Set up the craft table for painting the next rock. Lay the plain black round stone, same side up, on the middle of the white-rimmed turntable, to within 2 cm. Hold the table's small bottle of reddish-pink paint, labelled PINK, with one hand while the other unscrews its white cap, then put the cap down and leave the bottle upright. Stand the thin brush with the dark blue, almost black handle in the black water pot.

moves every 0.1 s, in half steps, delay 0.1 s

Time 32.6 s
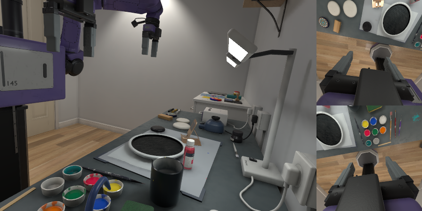C511 R447495363500600500462500407094e369449331 L488484474500600500463500407094e406438458

hold
L504514501500510500500
L508538501500524500500
L516570500500544500500
L522598501500560500500
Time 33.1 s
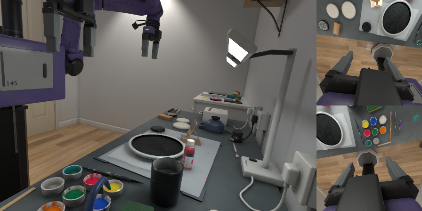C511 R447495363500600500462500407094e369449331 L489487474500600500455500411094e406438458

L528614500500572500500e531514493
L530624503500578500500e537516494
L530626503500580500500e543518496
L528626502500580498500
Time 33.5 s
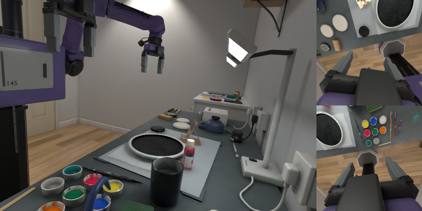C511 R447495363500600500462500407094e369449331 L493507474499600500422499437094e411440457

L528628500500580498500
L528630500500578498500
L530634501500578498500e565532514
L530634503500578498500e569538514
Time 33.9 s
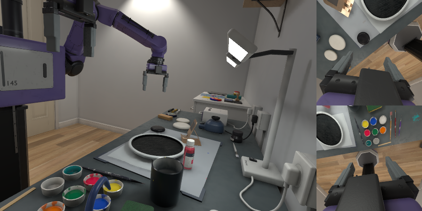C511 R447495362500600500462500407094e369449331 L498529474499600500402499480094e420444459

L530636503500578498500e570546517
L530636501500576498500e572550521
L528630500500572498500e569554523
L526618502500568498500e565554522
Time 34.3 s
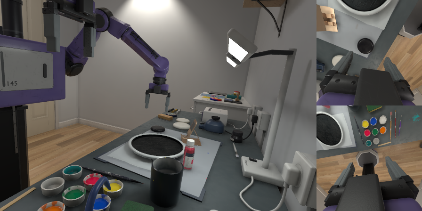C511 R447496362500600500462500407094e369449331 L503552475499600500403499526094e432451462

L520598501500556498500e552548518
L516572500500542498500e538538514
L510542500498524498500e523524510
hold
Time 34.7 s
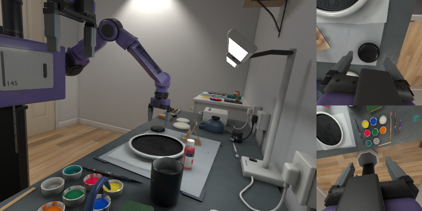C511 R447496363500600500462500407094e369449331 L507569475500600500417499555094e442460466

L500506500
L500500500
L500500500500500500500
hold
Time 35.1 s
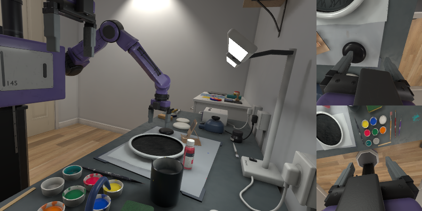C511 R447496363500600500462500407094e369449331 L507570475500600500418500557094e444461466

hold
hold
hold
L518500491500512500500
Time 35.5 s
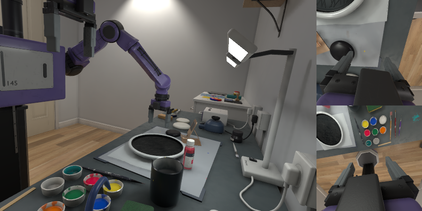C511 R447496363500600500462500407094e369449331 L507570475500600500418500557094e444461466

L538500479502524500500
L557502468502538500500
L564502465500542500500
L557502468500538498500
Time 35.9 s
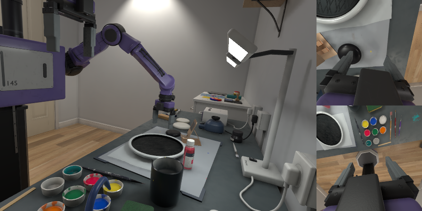C511 R447495363500600500462500407094e369449331 L514570471499600501427499569094e446464466

L544504476500528498500
L524516485500516498500
L511530494
L505538497
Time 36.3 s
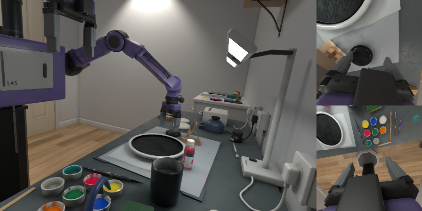C511 R447495363500600500462500407094e369449331 L521572467500600501440499580094e450471467

L500536500
L498530500
hold
L498528502
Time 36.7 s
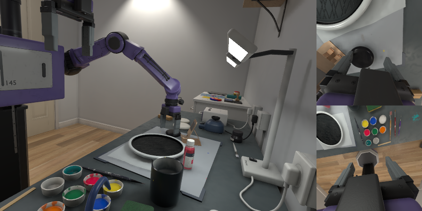C511 R446495363501600500462500407094e369449331 L521574467503600499440502580094e451473468

hold
hold
hold
hold
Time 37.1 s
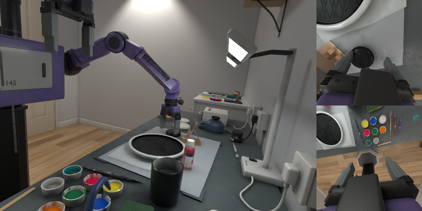C511 R446495362501600500462500407094e369449331 L521574467504600498440504580094e451472468

hold
L500494502505502509500e498504488
L502468500505506509500
L507462495507522507500
L509468493506538503500
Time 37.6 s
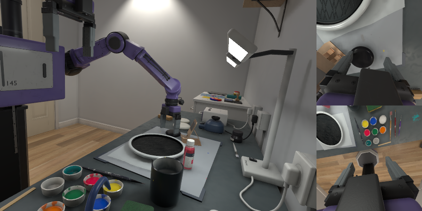C511 R447496363500600500462500407094e369449331 L522573467501600499441502581094e451472468

L507488491506552503500
L513500492504556503500
L517508493503556505500
L519508493501554504500
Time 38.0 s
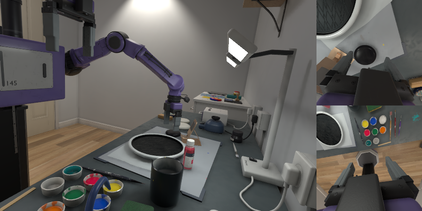C511 R446495362500600500462500407094e369449331 L523569465500600502464498593094e451473468

L515504492502546502500
L511502494500536502500
L507500495500522500500
hold
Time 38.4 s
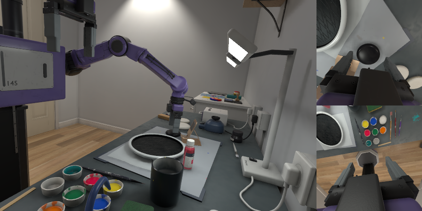C511 R447495363500600500462500407094e369449331 L526570464498600503492497600094e453476470

hold
hold
hold
L500516500498500500500
L500532498496500497500
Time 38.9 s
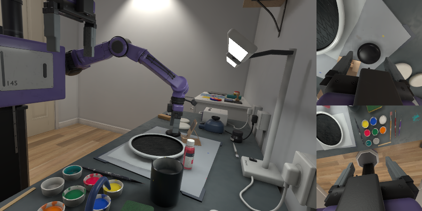C511 R447495363500600500462500407094e369449331 L527570464498600503497497600094e453477470

L500542498494500497500
L500536498
L500524500496500497500
hold
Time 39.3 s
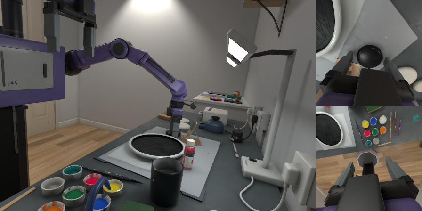C511 R447496363500600500462500407094e369449331 L527576464499600501497499600094e455479471

hold
hold
hold
L500500500500500500460
L500500500500500500460
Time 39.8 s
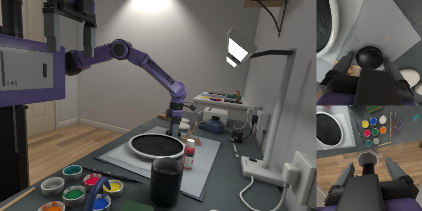C511 R447495362500600500462500407094e369449331 L527578464500600500497500600094e455480471

L500500500500500500460
L500500500500500500490
L500486500500500500490e495492493
L500460500500500500490
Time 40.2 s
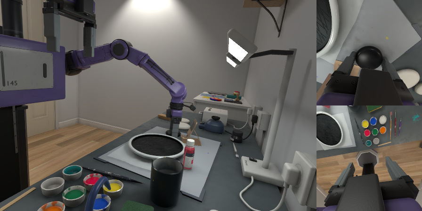C511 R447496363500600500462500407094e369449331 L527578464500600500497500600079e455480471

L496436489500502500500
L484424469500506500500
L471438439500512500500
L457462407500518500500
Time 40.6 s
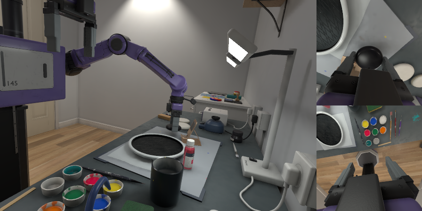C511 R447495363500600500462500407094e369449331 L526568461501600500499500600079e452474470

L449486385502524502500
L442496374500526502500e467484436
L442500372500528502500
L442498372500526500500
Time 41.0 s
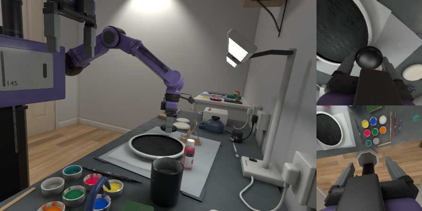C511 R447496362500600500462500407094e369449331 L517565442500600500513500599079e447469462

L444502378500526500500
L448508387500524500500e485506465
L461522413498518500500e500512486
L478538448498510500500e512522498
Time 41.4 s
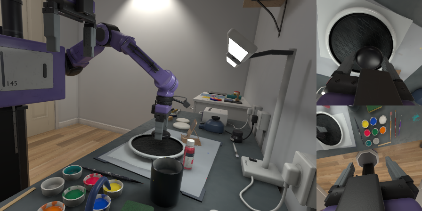C511 R447495362500600500462500407094e369449331 L508565421500600501528499596079e442468452

L491546480
L497540495
L500526500
hold
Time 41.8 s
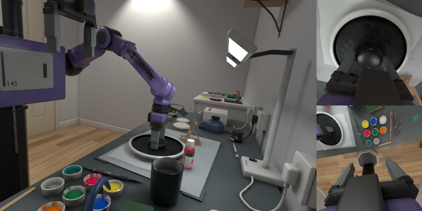C511 R447496363500600500462500407094e369449331 L506573416500600500530500595079e444472452

hold
hold
hold
hold
L500500500500500500514
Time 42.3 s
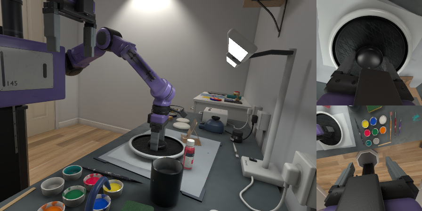C511 R447496363500600500462500407094e369449331 L506573416500600500530500595079e444473452

L500496500
L500474500
L503446496500502498500
L517420482497506493500
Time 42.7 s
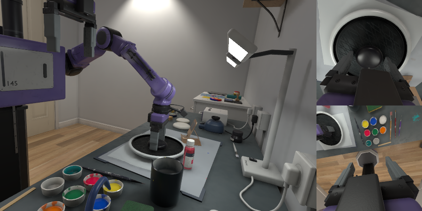C511 R447496362500600500462500407094e369449331 L506571416500600500530500595093e444473452

L531406466494510487500
L548398449489514480500
L558398436488518474493
L569412421485520467500
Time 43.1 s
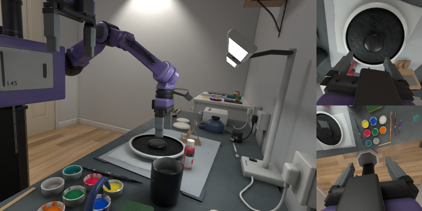C511 R447496363500600500462500407094e369449331 L512555410508600495536501593093e442467453

L578434413483524465485
L582474409481524463500
L580504411481524463494e527564484
L566524427484520469500
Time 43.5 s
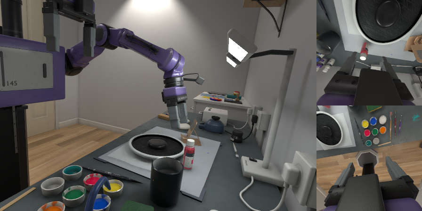C511 R446495362500600500462500407094e369449331 L525545396527595484549501587065e442470451

L549522447487514476500
L527514472
hold
L503502496
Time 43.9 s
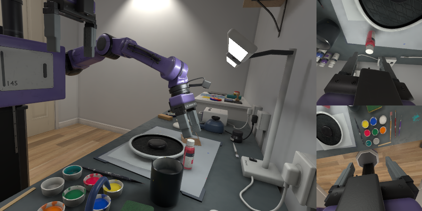C511 R447496362500600500462500407094e369449331 L533548387537590475556500583065e446480449

hold
hold
hold
hold
hold
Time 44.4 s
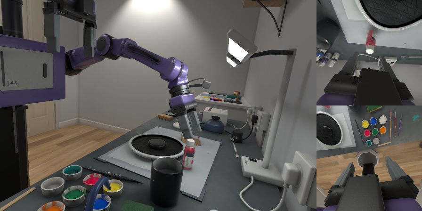C511 R447496362500600500462500407094e369449331 L533548387537589475556500583065e446481448

L496518501
L493534503498502500500e507502509
L493546503e509508509
L498542502
L498528500
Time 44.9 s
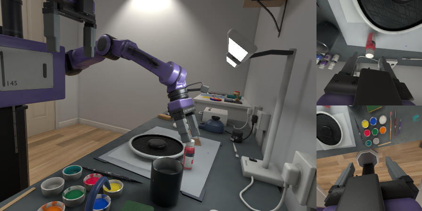C511 R447496362500600500462500407094e369449331 L532553387537589474556500583065e447481449

hold
hold
L500500500
hold
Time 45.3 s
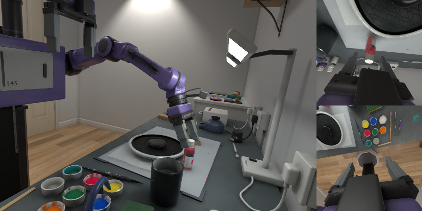C511 R447496362500600500462500407094e369449331 L532557387537589474557500582065e447483449

hold
hold
L500500500500500500460
L500500500500500500460
L500500502500500500460
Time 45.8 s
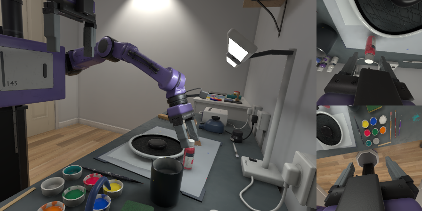C511 R447496362500600500462500407094e369449331 L532557387537589474557500582056e447483449

L500500502500500500474
R502502502500498498500 L500496500
R518514513500492486500 L498478500
R537532526503482470500 L498454500
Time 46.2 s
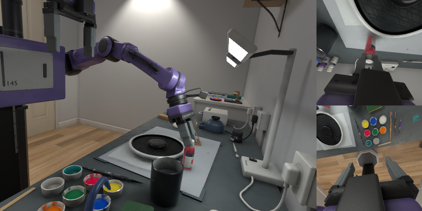C511 R447496363500600500462500407094e369449331 L532557387537589474557500582023e447483449

R558548541503472452500 L489432506500502500500
R571556551505464440500 L475422516500508500500
R578560558506462434500 L451426533500516500500e481402556
R578562560506460432500 L428432546502524500500e481394588
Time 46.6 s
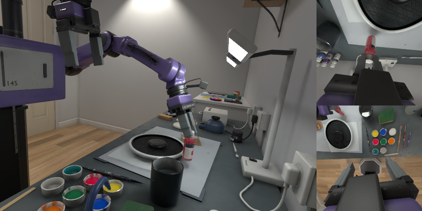C511 R455503368523597503477508403094e369453326 L530547388537589473558500582023e446476451

R578564560506460432500 L409444555502530500500e485402615
R576568562508460432491 L401452556502532500500e487422629
R576574562508460432500 L401462554500532502500e491446628
R575582564508460432493 L412472549500530502500e494468618
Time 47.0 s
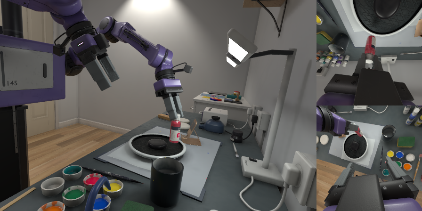C511 R469514378556581515505515401085e371462319 L517537396534589469569499572023e442458468

R571588565506460432500 L429482540500524502500e498486597
R567590567506458434493e557636472 L449490529500518502500e503500573
R563588568508458436500 L471494516e503506545
R564584560508462436495
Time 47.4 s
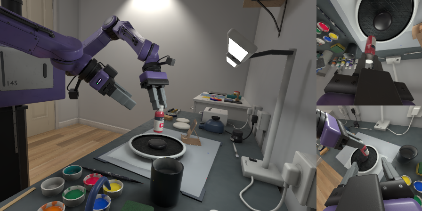C511 R482528389577554533533511406071e380476316 L503533404528589464579500561023e441454486

R563576554506472450500 L496500501500502500500
R564568548503484466496
R568556547
R570548547501496492500 L500498502500500500500
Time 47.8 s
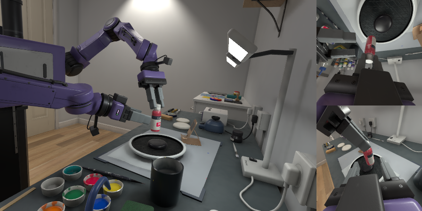C511 R493542399582529550552501414062e388507316 L502533404527589463581500559023e441455489

R565538540
R552530532
R532518519
R515508508500502500497
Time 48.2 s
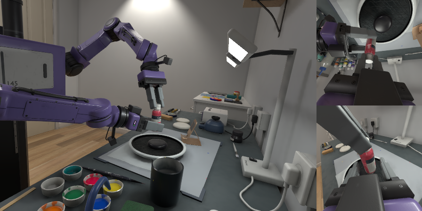C511 R504549406581526552554500416062e396516326 L502533405527589463581500559023e441455489

R504502503
hold
hold
R500500500500500500460
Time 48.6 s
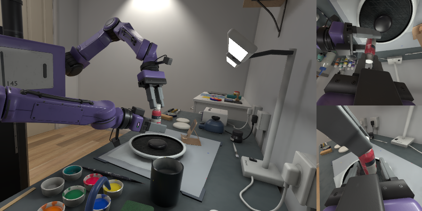C511 R506550408582526551553500415059e398517328 L502533404527589463581500559023e441455489

R500500500500500500460
R500498500500500500490
R500498500500500500490
R500498500500502500490 L500500500500498500514
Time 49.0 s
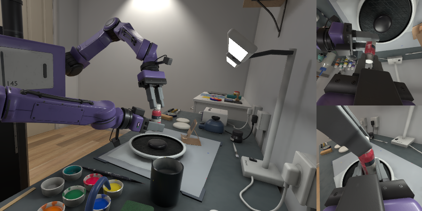C511 R506550408582526552553500415035e398517328 L502533405527589463581500558023e441455489

R500500500500502500490
R500500500500502500490
R500500500500500500490
R500500500500500500490 L500500500504502503500
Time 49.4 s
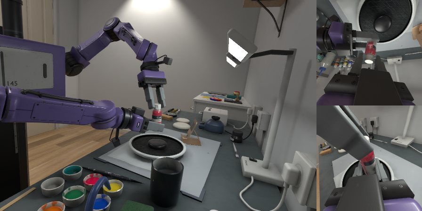C511 R506550408582526551553500415034e398517328 L502533405527589464581500559037e441455489

L500500500513508506500e515516492
L498500500525514512500
L498502500534520515500
L498502500538524518500
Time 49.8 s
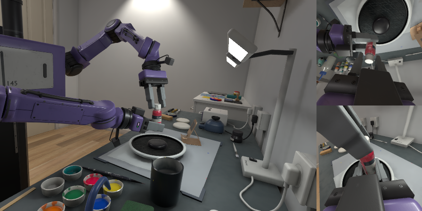C511 R506550408582526551553500415034e398517328 L502533405522593470584498555037e443457487

L498502502539526520500
L498502502539524522500e521542430
R500498500 L498502502535522522500
L500502502528518518500e520548448
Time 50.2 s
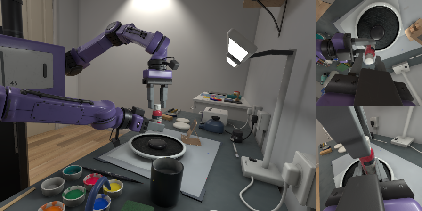C511 R506550408582526551553500415034e398517328 L502533405507599491591498541037e447462477

L500500502517512511500
hold
hold
hold
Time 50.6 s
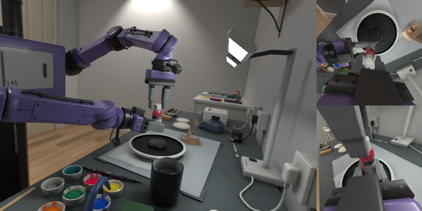C511 R506550408582526551553500415034e398517328 L502533405500600500594500535037e449468470

hold
hold
L500500500500500500463
hold
hold
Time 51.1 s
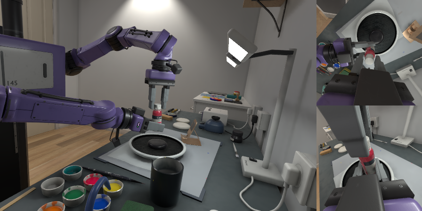C511 R506550408582526551553500415034e398517328 L502533405500600500594500535024e449468470

hold
L498500500500494500500
L498500500500478500500
L498500500500454500500
L498500500500430502500
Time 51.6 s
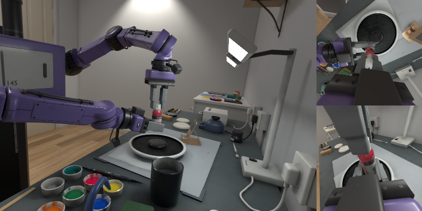C511 R506550408582526552553500415034e398517328 L502533405500600500593499538024e449468470

L498500500500408502500
L498500500500388502500
L498498500500376502500
L498498500500368502500
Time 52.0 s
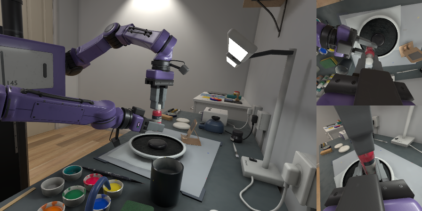C511 R506551408582527551553500415034e398516328 L502533405500600500563500577024e447465467

L498498500500368502500
L498500500500366502500
L498500500500368502500
L498500500500366502500
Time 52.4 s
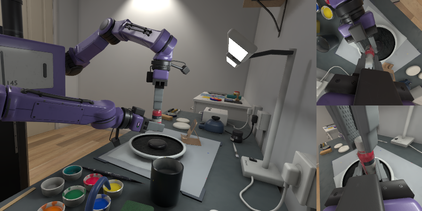C511 R506550408582527551553500415034e398516328 L502533405500600500490500599024e443462463

L498500500502368502500
L498500500502366502500
L498500500502368502500
L498500502502366502500
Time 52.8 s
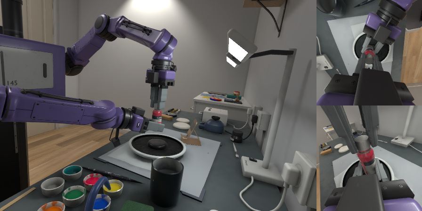C511 R506550408582526551553501415034e398517328 L502533405501600499422501562024e439459458

L498500502502368502500
L498500502501366504500
L496500501499368504500
L496500501499366504500
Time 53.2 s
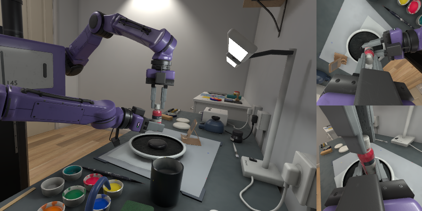C511 R506551408581527551553501415034e398516328 L502533405502600499401501487024e435458454

L496500499499368504500
L496500499499366504500e496508485
L496500499499368504500e503508496
L496500499497366504500
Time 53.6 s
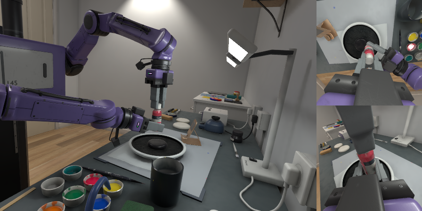C511 R506550408582527551553500415034e398516328 L502533405502600500440501420024e432458449

L498500500497366504500e506504503
L498500500497366504500
L498500500497368504500e507502505
L498500500498368502500e507500507
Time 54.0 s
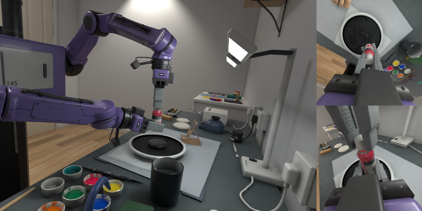C511 R506550407582527551553500415034e398516328 L502532405502600501516501401024e432459449

L498500500498368502500
L498502500498366500500e503500505
L498502500500374500500
L498500500500394500500
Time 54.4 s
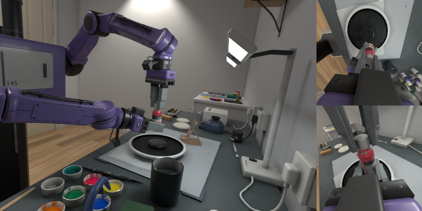C511 R506550408582526551553500415034e397517328 L502532405501600500582500442023e432459449

L498498500500422502500
L498496500500456502500
L498492500
L498490500
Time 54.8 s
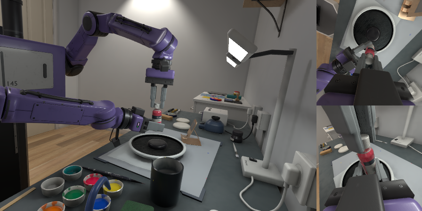C511 R506550408582526551553500415034e397517327 L502532405500600500600500491023e432459448

L500490500
hold
L500496500
hold
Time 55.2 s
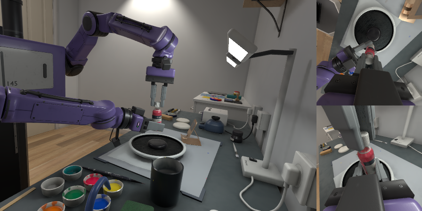C511 R506550408582526551553500415034e397517328 L502531405500600500600500493023e432459448

hold
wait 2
L501480508500504500500
L505466521500512500500
L512472556498530498500
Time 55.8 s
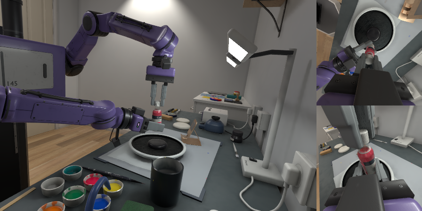C511 R506550408582526551553500415034e398517328 L502529406500600500600500492023e432459448

L519498590500550500500
L525520617500564500500
L529532628500572500500
L529538628500574500500
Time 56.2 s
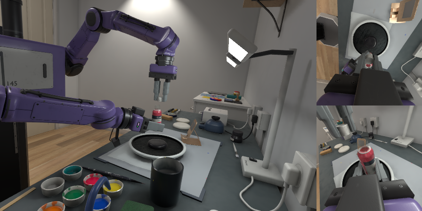C511 R506550408582526551553500415034e398517328 L505529421500600500593500463023e432454456

L528544626500576500500
L525558617502578500500
L524572609502578500500
L522592594502578500500
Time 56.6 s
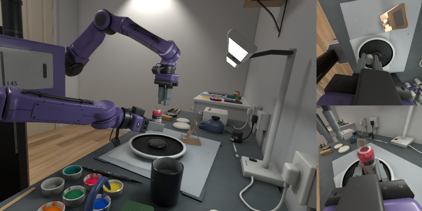C511 R506550408582526551553500415034e398517328 L510537442500600500567500426023e436452469

L520604584500576498500
L516614571500576498500e546544559
L513614563500572498500
L511608550500560500500
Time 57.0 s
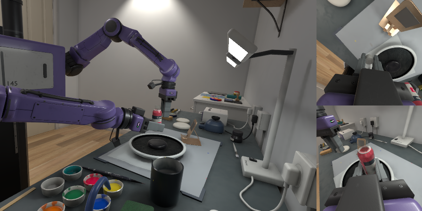C511 R506550408582526551553500415034e398517328 L513555456500600500527500404023e443457480

L509596536500544500500
L505582521500526498500
L501568508
L500550502
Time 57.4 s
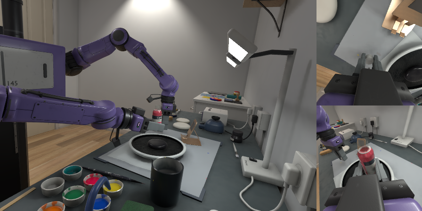C511 R506550408582526551553500415034e398517328 L514572463500600500502500400023e450467486

L500532500
L500516500
L500506500
hold
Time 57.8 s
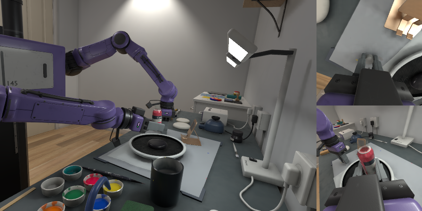C511 R506550408582526551553500415034e398517328 L514578463500600500501500400023e452470485

hold
hold
L500498500500500500514
L500494500
L498474498
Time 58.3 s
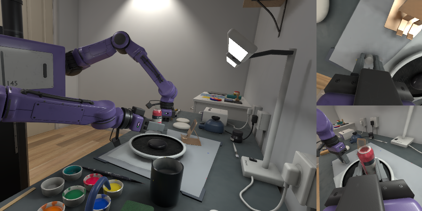C511 R506550408582526551553500415034e398517328 L514578463500600500502500400037e452470485

L499450496
L497424481497508495500
L493408465495518493505
L488400446492528489500
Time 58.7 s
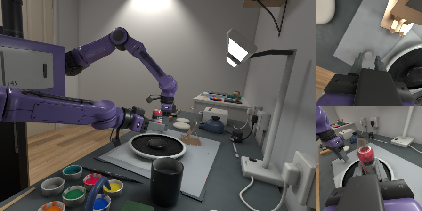C511 R506550408582526551553500415034e398517328 L514569461502600499499499400042e450466485

L486396433492534485504
L485394425491538482500e455446513
L483394423491538482503e457452516
L484394421491538482500e461458516
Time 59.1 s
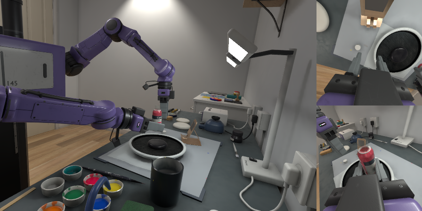C511 R506550408582526551553500415034e398517328 L512551449511599493479495402049e443456487

L482398418491538482500
L480406408489542480500
L477418399487548478500
L477436387485556476500
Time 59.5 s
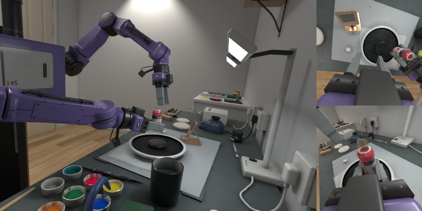C511 R506550408582526551553500415034e398517328 L509534435519597483456493411049e436449489

L474452381484560473500
L472466376482562471500
L473480383482560471500
L478508408487546478500
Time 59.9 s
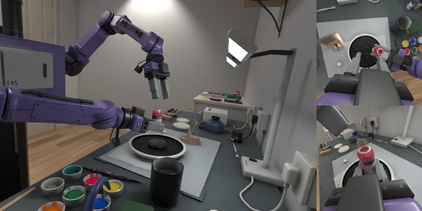C511 R506550408582526551553500415034e398517328 L505525414526591467426496432049e434448489

L485540441492528487500
L492566471
L498574490496504497500
L500568500
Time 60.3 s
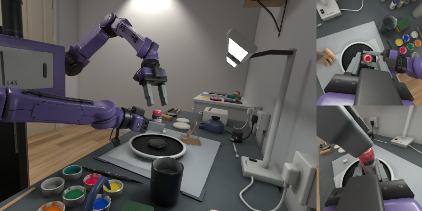C511 R506550408582526551553500415034e398517328 L502532404526587459416500446049e438450487

L500554502
L500534502
hold
hold
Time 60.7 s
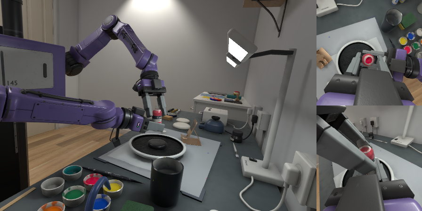C511 R506550408582526551553500415034e398517328 L502541404527587458416500446049e440453485

hold
hold
L500498500500500500460
L500500500500500500460
L500500500500500500460
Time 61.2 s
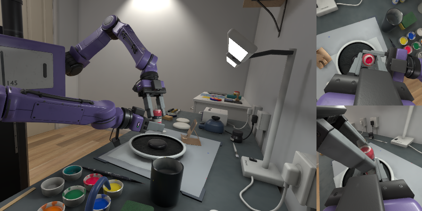C511 R506550408582526551553500415034e398517328 L503541404527587458416500446034e441453484

hold
R502498502500500498526 L496498497
hold
hold
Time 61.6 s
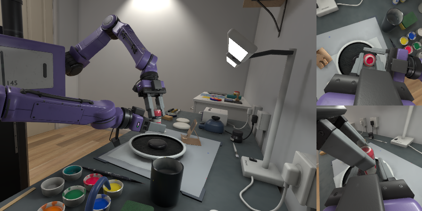C511 R506550408582526551553500415060e398517328 L502541404527587458416500446034e440453484

hold
R489496492 L511498508
R468488481 L530494519e515518520
R448478468 L554496528
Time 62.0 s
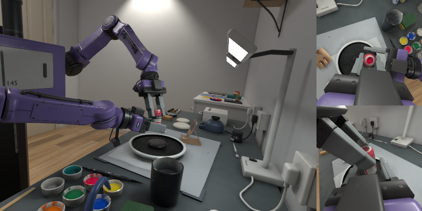C511 R505550407582526551553500415060e397517327 L503541404527587458416500446034e441453485

R431472459 L576502530500498500500
R424468452500500502500 L590516518500494500500
R421466448501502506500 L596530496500490500500
R427474447499512518494 L586542464500488498500
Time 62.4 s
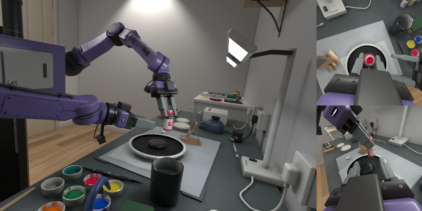C511 R494545400582526550552500415060e389514318 L516542409527587458417499445034e446460487

R439488446497526534500 L571546432500488498500
R450502446493538549491e490374499 L555546407500490498500
R454514444491546559500e498372514 L544544397500492498500
R452526442490548563495e502388525 L530546407498492498500
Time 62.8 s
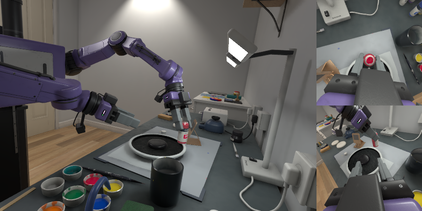C511 R483543391582543537538507408048e383498312 L528549398529587461420500440034e452472474

R448540442490548563500 L520554432
R444560441490548563496 L510558459
R442584445490548563500 L503558480
R443600447490548563496 L501548492
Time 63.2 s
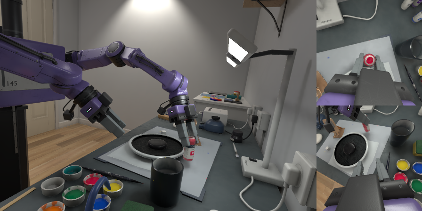C511 R475551380568572513507511401039e383482316 L532559387531587461422500437034e454486461

R445604447491546559500 L498536498
R452590456492540551500 L500522498
R461570466494530540500
R475544480496520526500 L498504500
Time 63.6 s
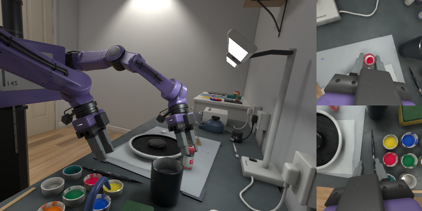C511 R466567372541591494479504402035e389480321 L532565386531587461422500437034e454491459

R487522490
hold
hold
hold
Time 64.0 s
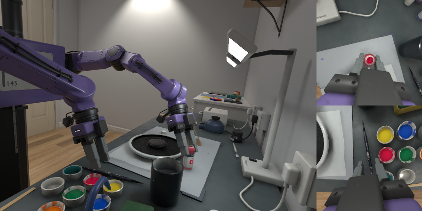C511 R464571370534594491472500404035e391482323 L532565386532586461422500437034e454491459

R500500500
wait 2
L498502500502500500526
L497498504
L490482513
R500502500 L482460526
R500514500500500502500e504514499 L470442538
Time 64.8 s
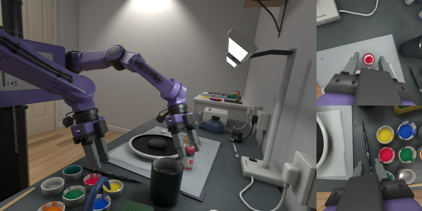C511 R464572370533594491472500404035e391482323 L532565387531587462422500437060e454489459

R500528500 L464432549
R500536500 L458428562
R500532500 L454428576500500502500
R500522500 L448428589
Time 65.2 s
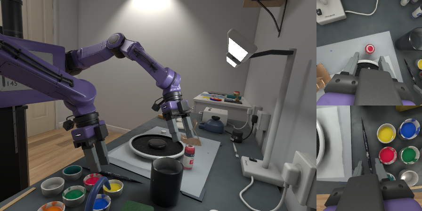C511 R464575370533594491472500404035e392484323 L526554394532587461422501437060e452474468

L447430595
L450434590
L456442578e461446583
L466456562
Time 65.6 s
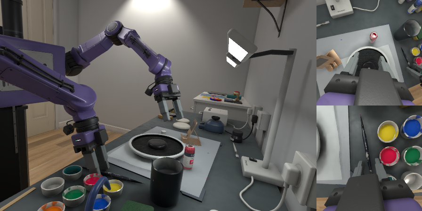C511 R464578370533594491472500404035e393486324 L517542410532586461422500437060e445459484

L475470545
L486484526
hold
hold
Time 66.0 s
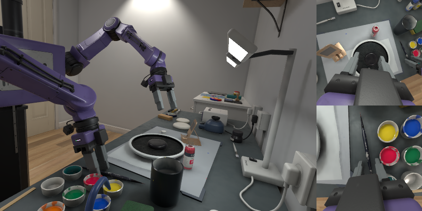C511 R464578370533594491472500404035e393486324 L512535419532587461422500437060e440453493

hold
R500500500498500500465
hold
hold
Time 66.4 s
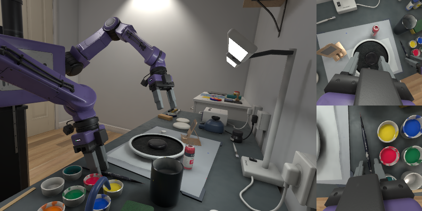C511 R464578370533594491472500404014e393485324 L512535419531587461422500437060e440453493

hold
R500496500
R500476500
R500452500
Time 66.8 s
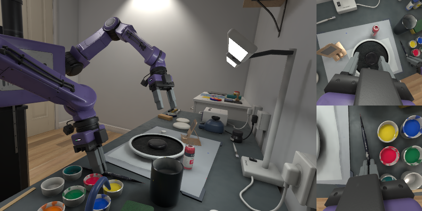C511 R464578370533594490472499404008e394485324 L512535419531587461422500437060e440453493

R502424500
R502406498502500500500
R508396499510508503500
R516392498521516507500
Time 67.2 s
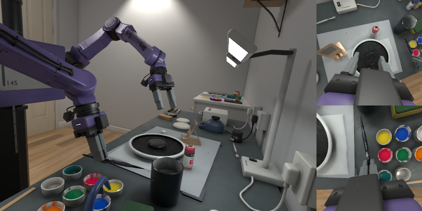C511 R464565370533594491472500404008e391480323 L512535419531587461422500437060e440453493

R527392498537528512500
R537390497548536515500
R543390496556544517500
R545388497558546517500
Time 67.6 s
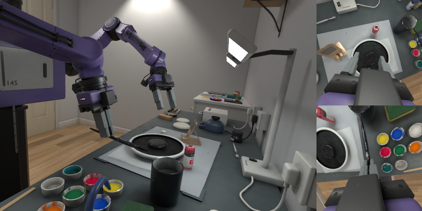C511 R469546370526596506456517412008e386476321 L512535419531587461422500437060e440453493

R547390495558546517500
R549394495558544517500
R551414496558544517500
R553438496556546515500
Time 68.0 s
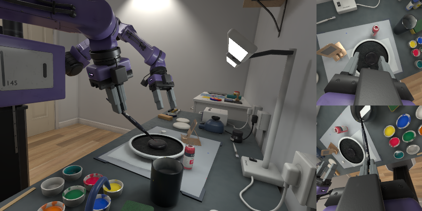C511 R477527369521592533432538437008e387478320 L512535419531587461422500437060e440453493

R551464496556546515500
R549480495556546515500
R550490493558546517500
R550496493558546517500
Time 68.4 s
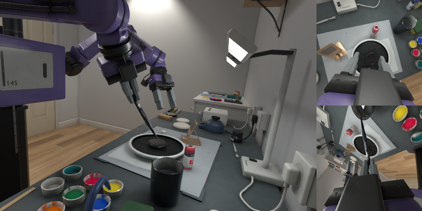C511 R486520368525579556415546473008e390483321 L512535419531587461422500437060e440453493

R552498492558546517500
R550498491554544514500
R544498490545536511500
R531498493535528509500
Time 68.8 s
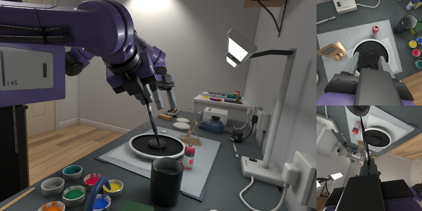C511 R495520367535560572409539512008e392492320 L512535419531587461422500437060e440453493

R519500497519516505500
hold
hold
hold
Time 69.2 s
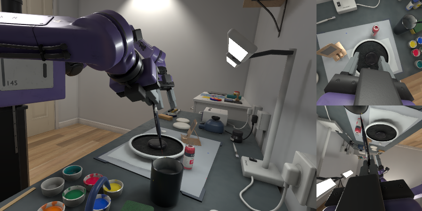C511 R498520366540553575409534525008e392496320 L512535419531587461422500437060e440453493

hold
R505518493
R510540487
R517562478502502500500
R520574475
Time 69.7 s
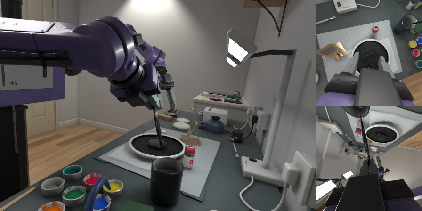C511 R499524365540553575409534525008e393497320 L512535419531587461422500437060e440453493

R521578471
R520578473
R518566476
R515556482
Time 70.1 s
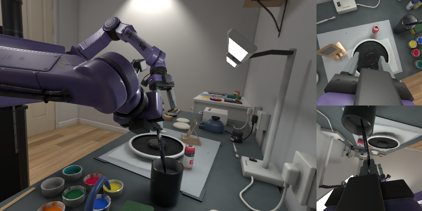C511 R502537360540552575409534526008e396504323 L512535419531587461422500437060e440453493

R512542486
R508530489
R505518493
hold
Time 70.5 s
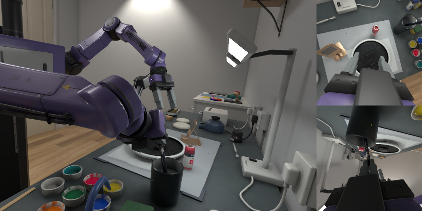C511 R504544358541552575409534526008e399508327 L512535419531587461422500437060e440453493

hold
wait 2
R500500500500500500532
hold
hold
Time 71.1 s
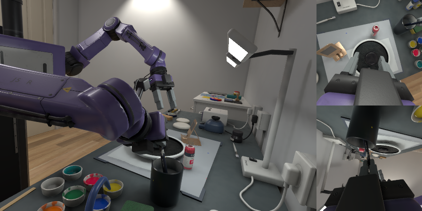C511 R505545358541552575409534526017e399508328 L512535419531587461422500437060e440453493

hold
R497492491
R491482476
R484468457
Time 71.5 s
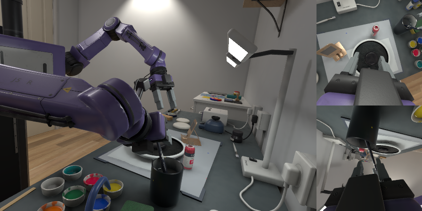C511 R504544357541552575409534526040e399508328 L512535419531587461422500437060e440453493

R476458442
R473452435
R473452435
R478456444
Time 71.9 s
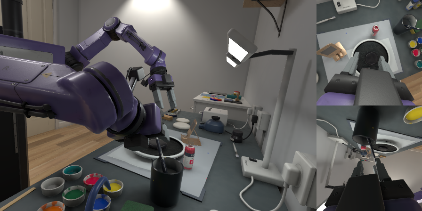C511 R501538349541552575410534526040e397505324 L512535419531587461422500437060e440453493

R483466455500500500500
R488476470
hold
R497496493
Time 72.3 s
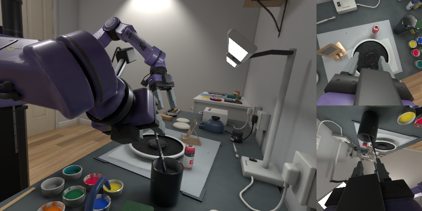C511 R498532340541552575410534526040e395502322 L512535419531587461422500437060e440453493

hold
hold
hold
hold
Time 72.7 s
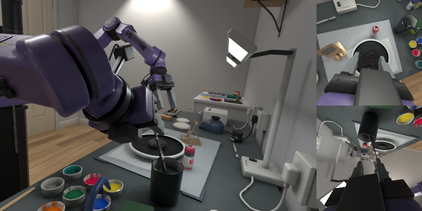C511 R498531339541552575410534526040e395502322 L512535419531587461422500437060e440453493

hold
hold
hold
hold
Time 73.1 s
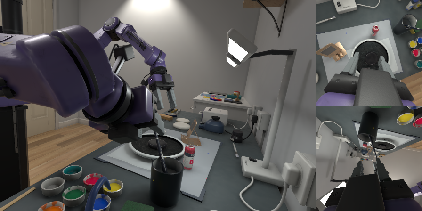C511 R498531339541552575410534526040e395502322 L512535419531587461422500437060e440453493

hold
hold
hold
hold
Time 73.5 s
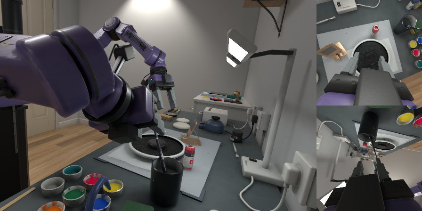C511 R498531339541552575410534526040e395502322 L512535419531587461422500437060e440453493

done
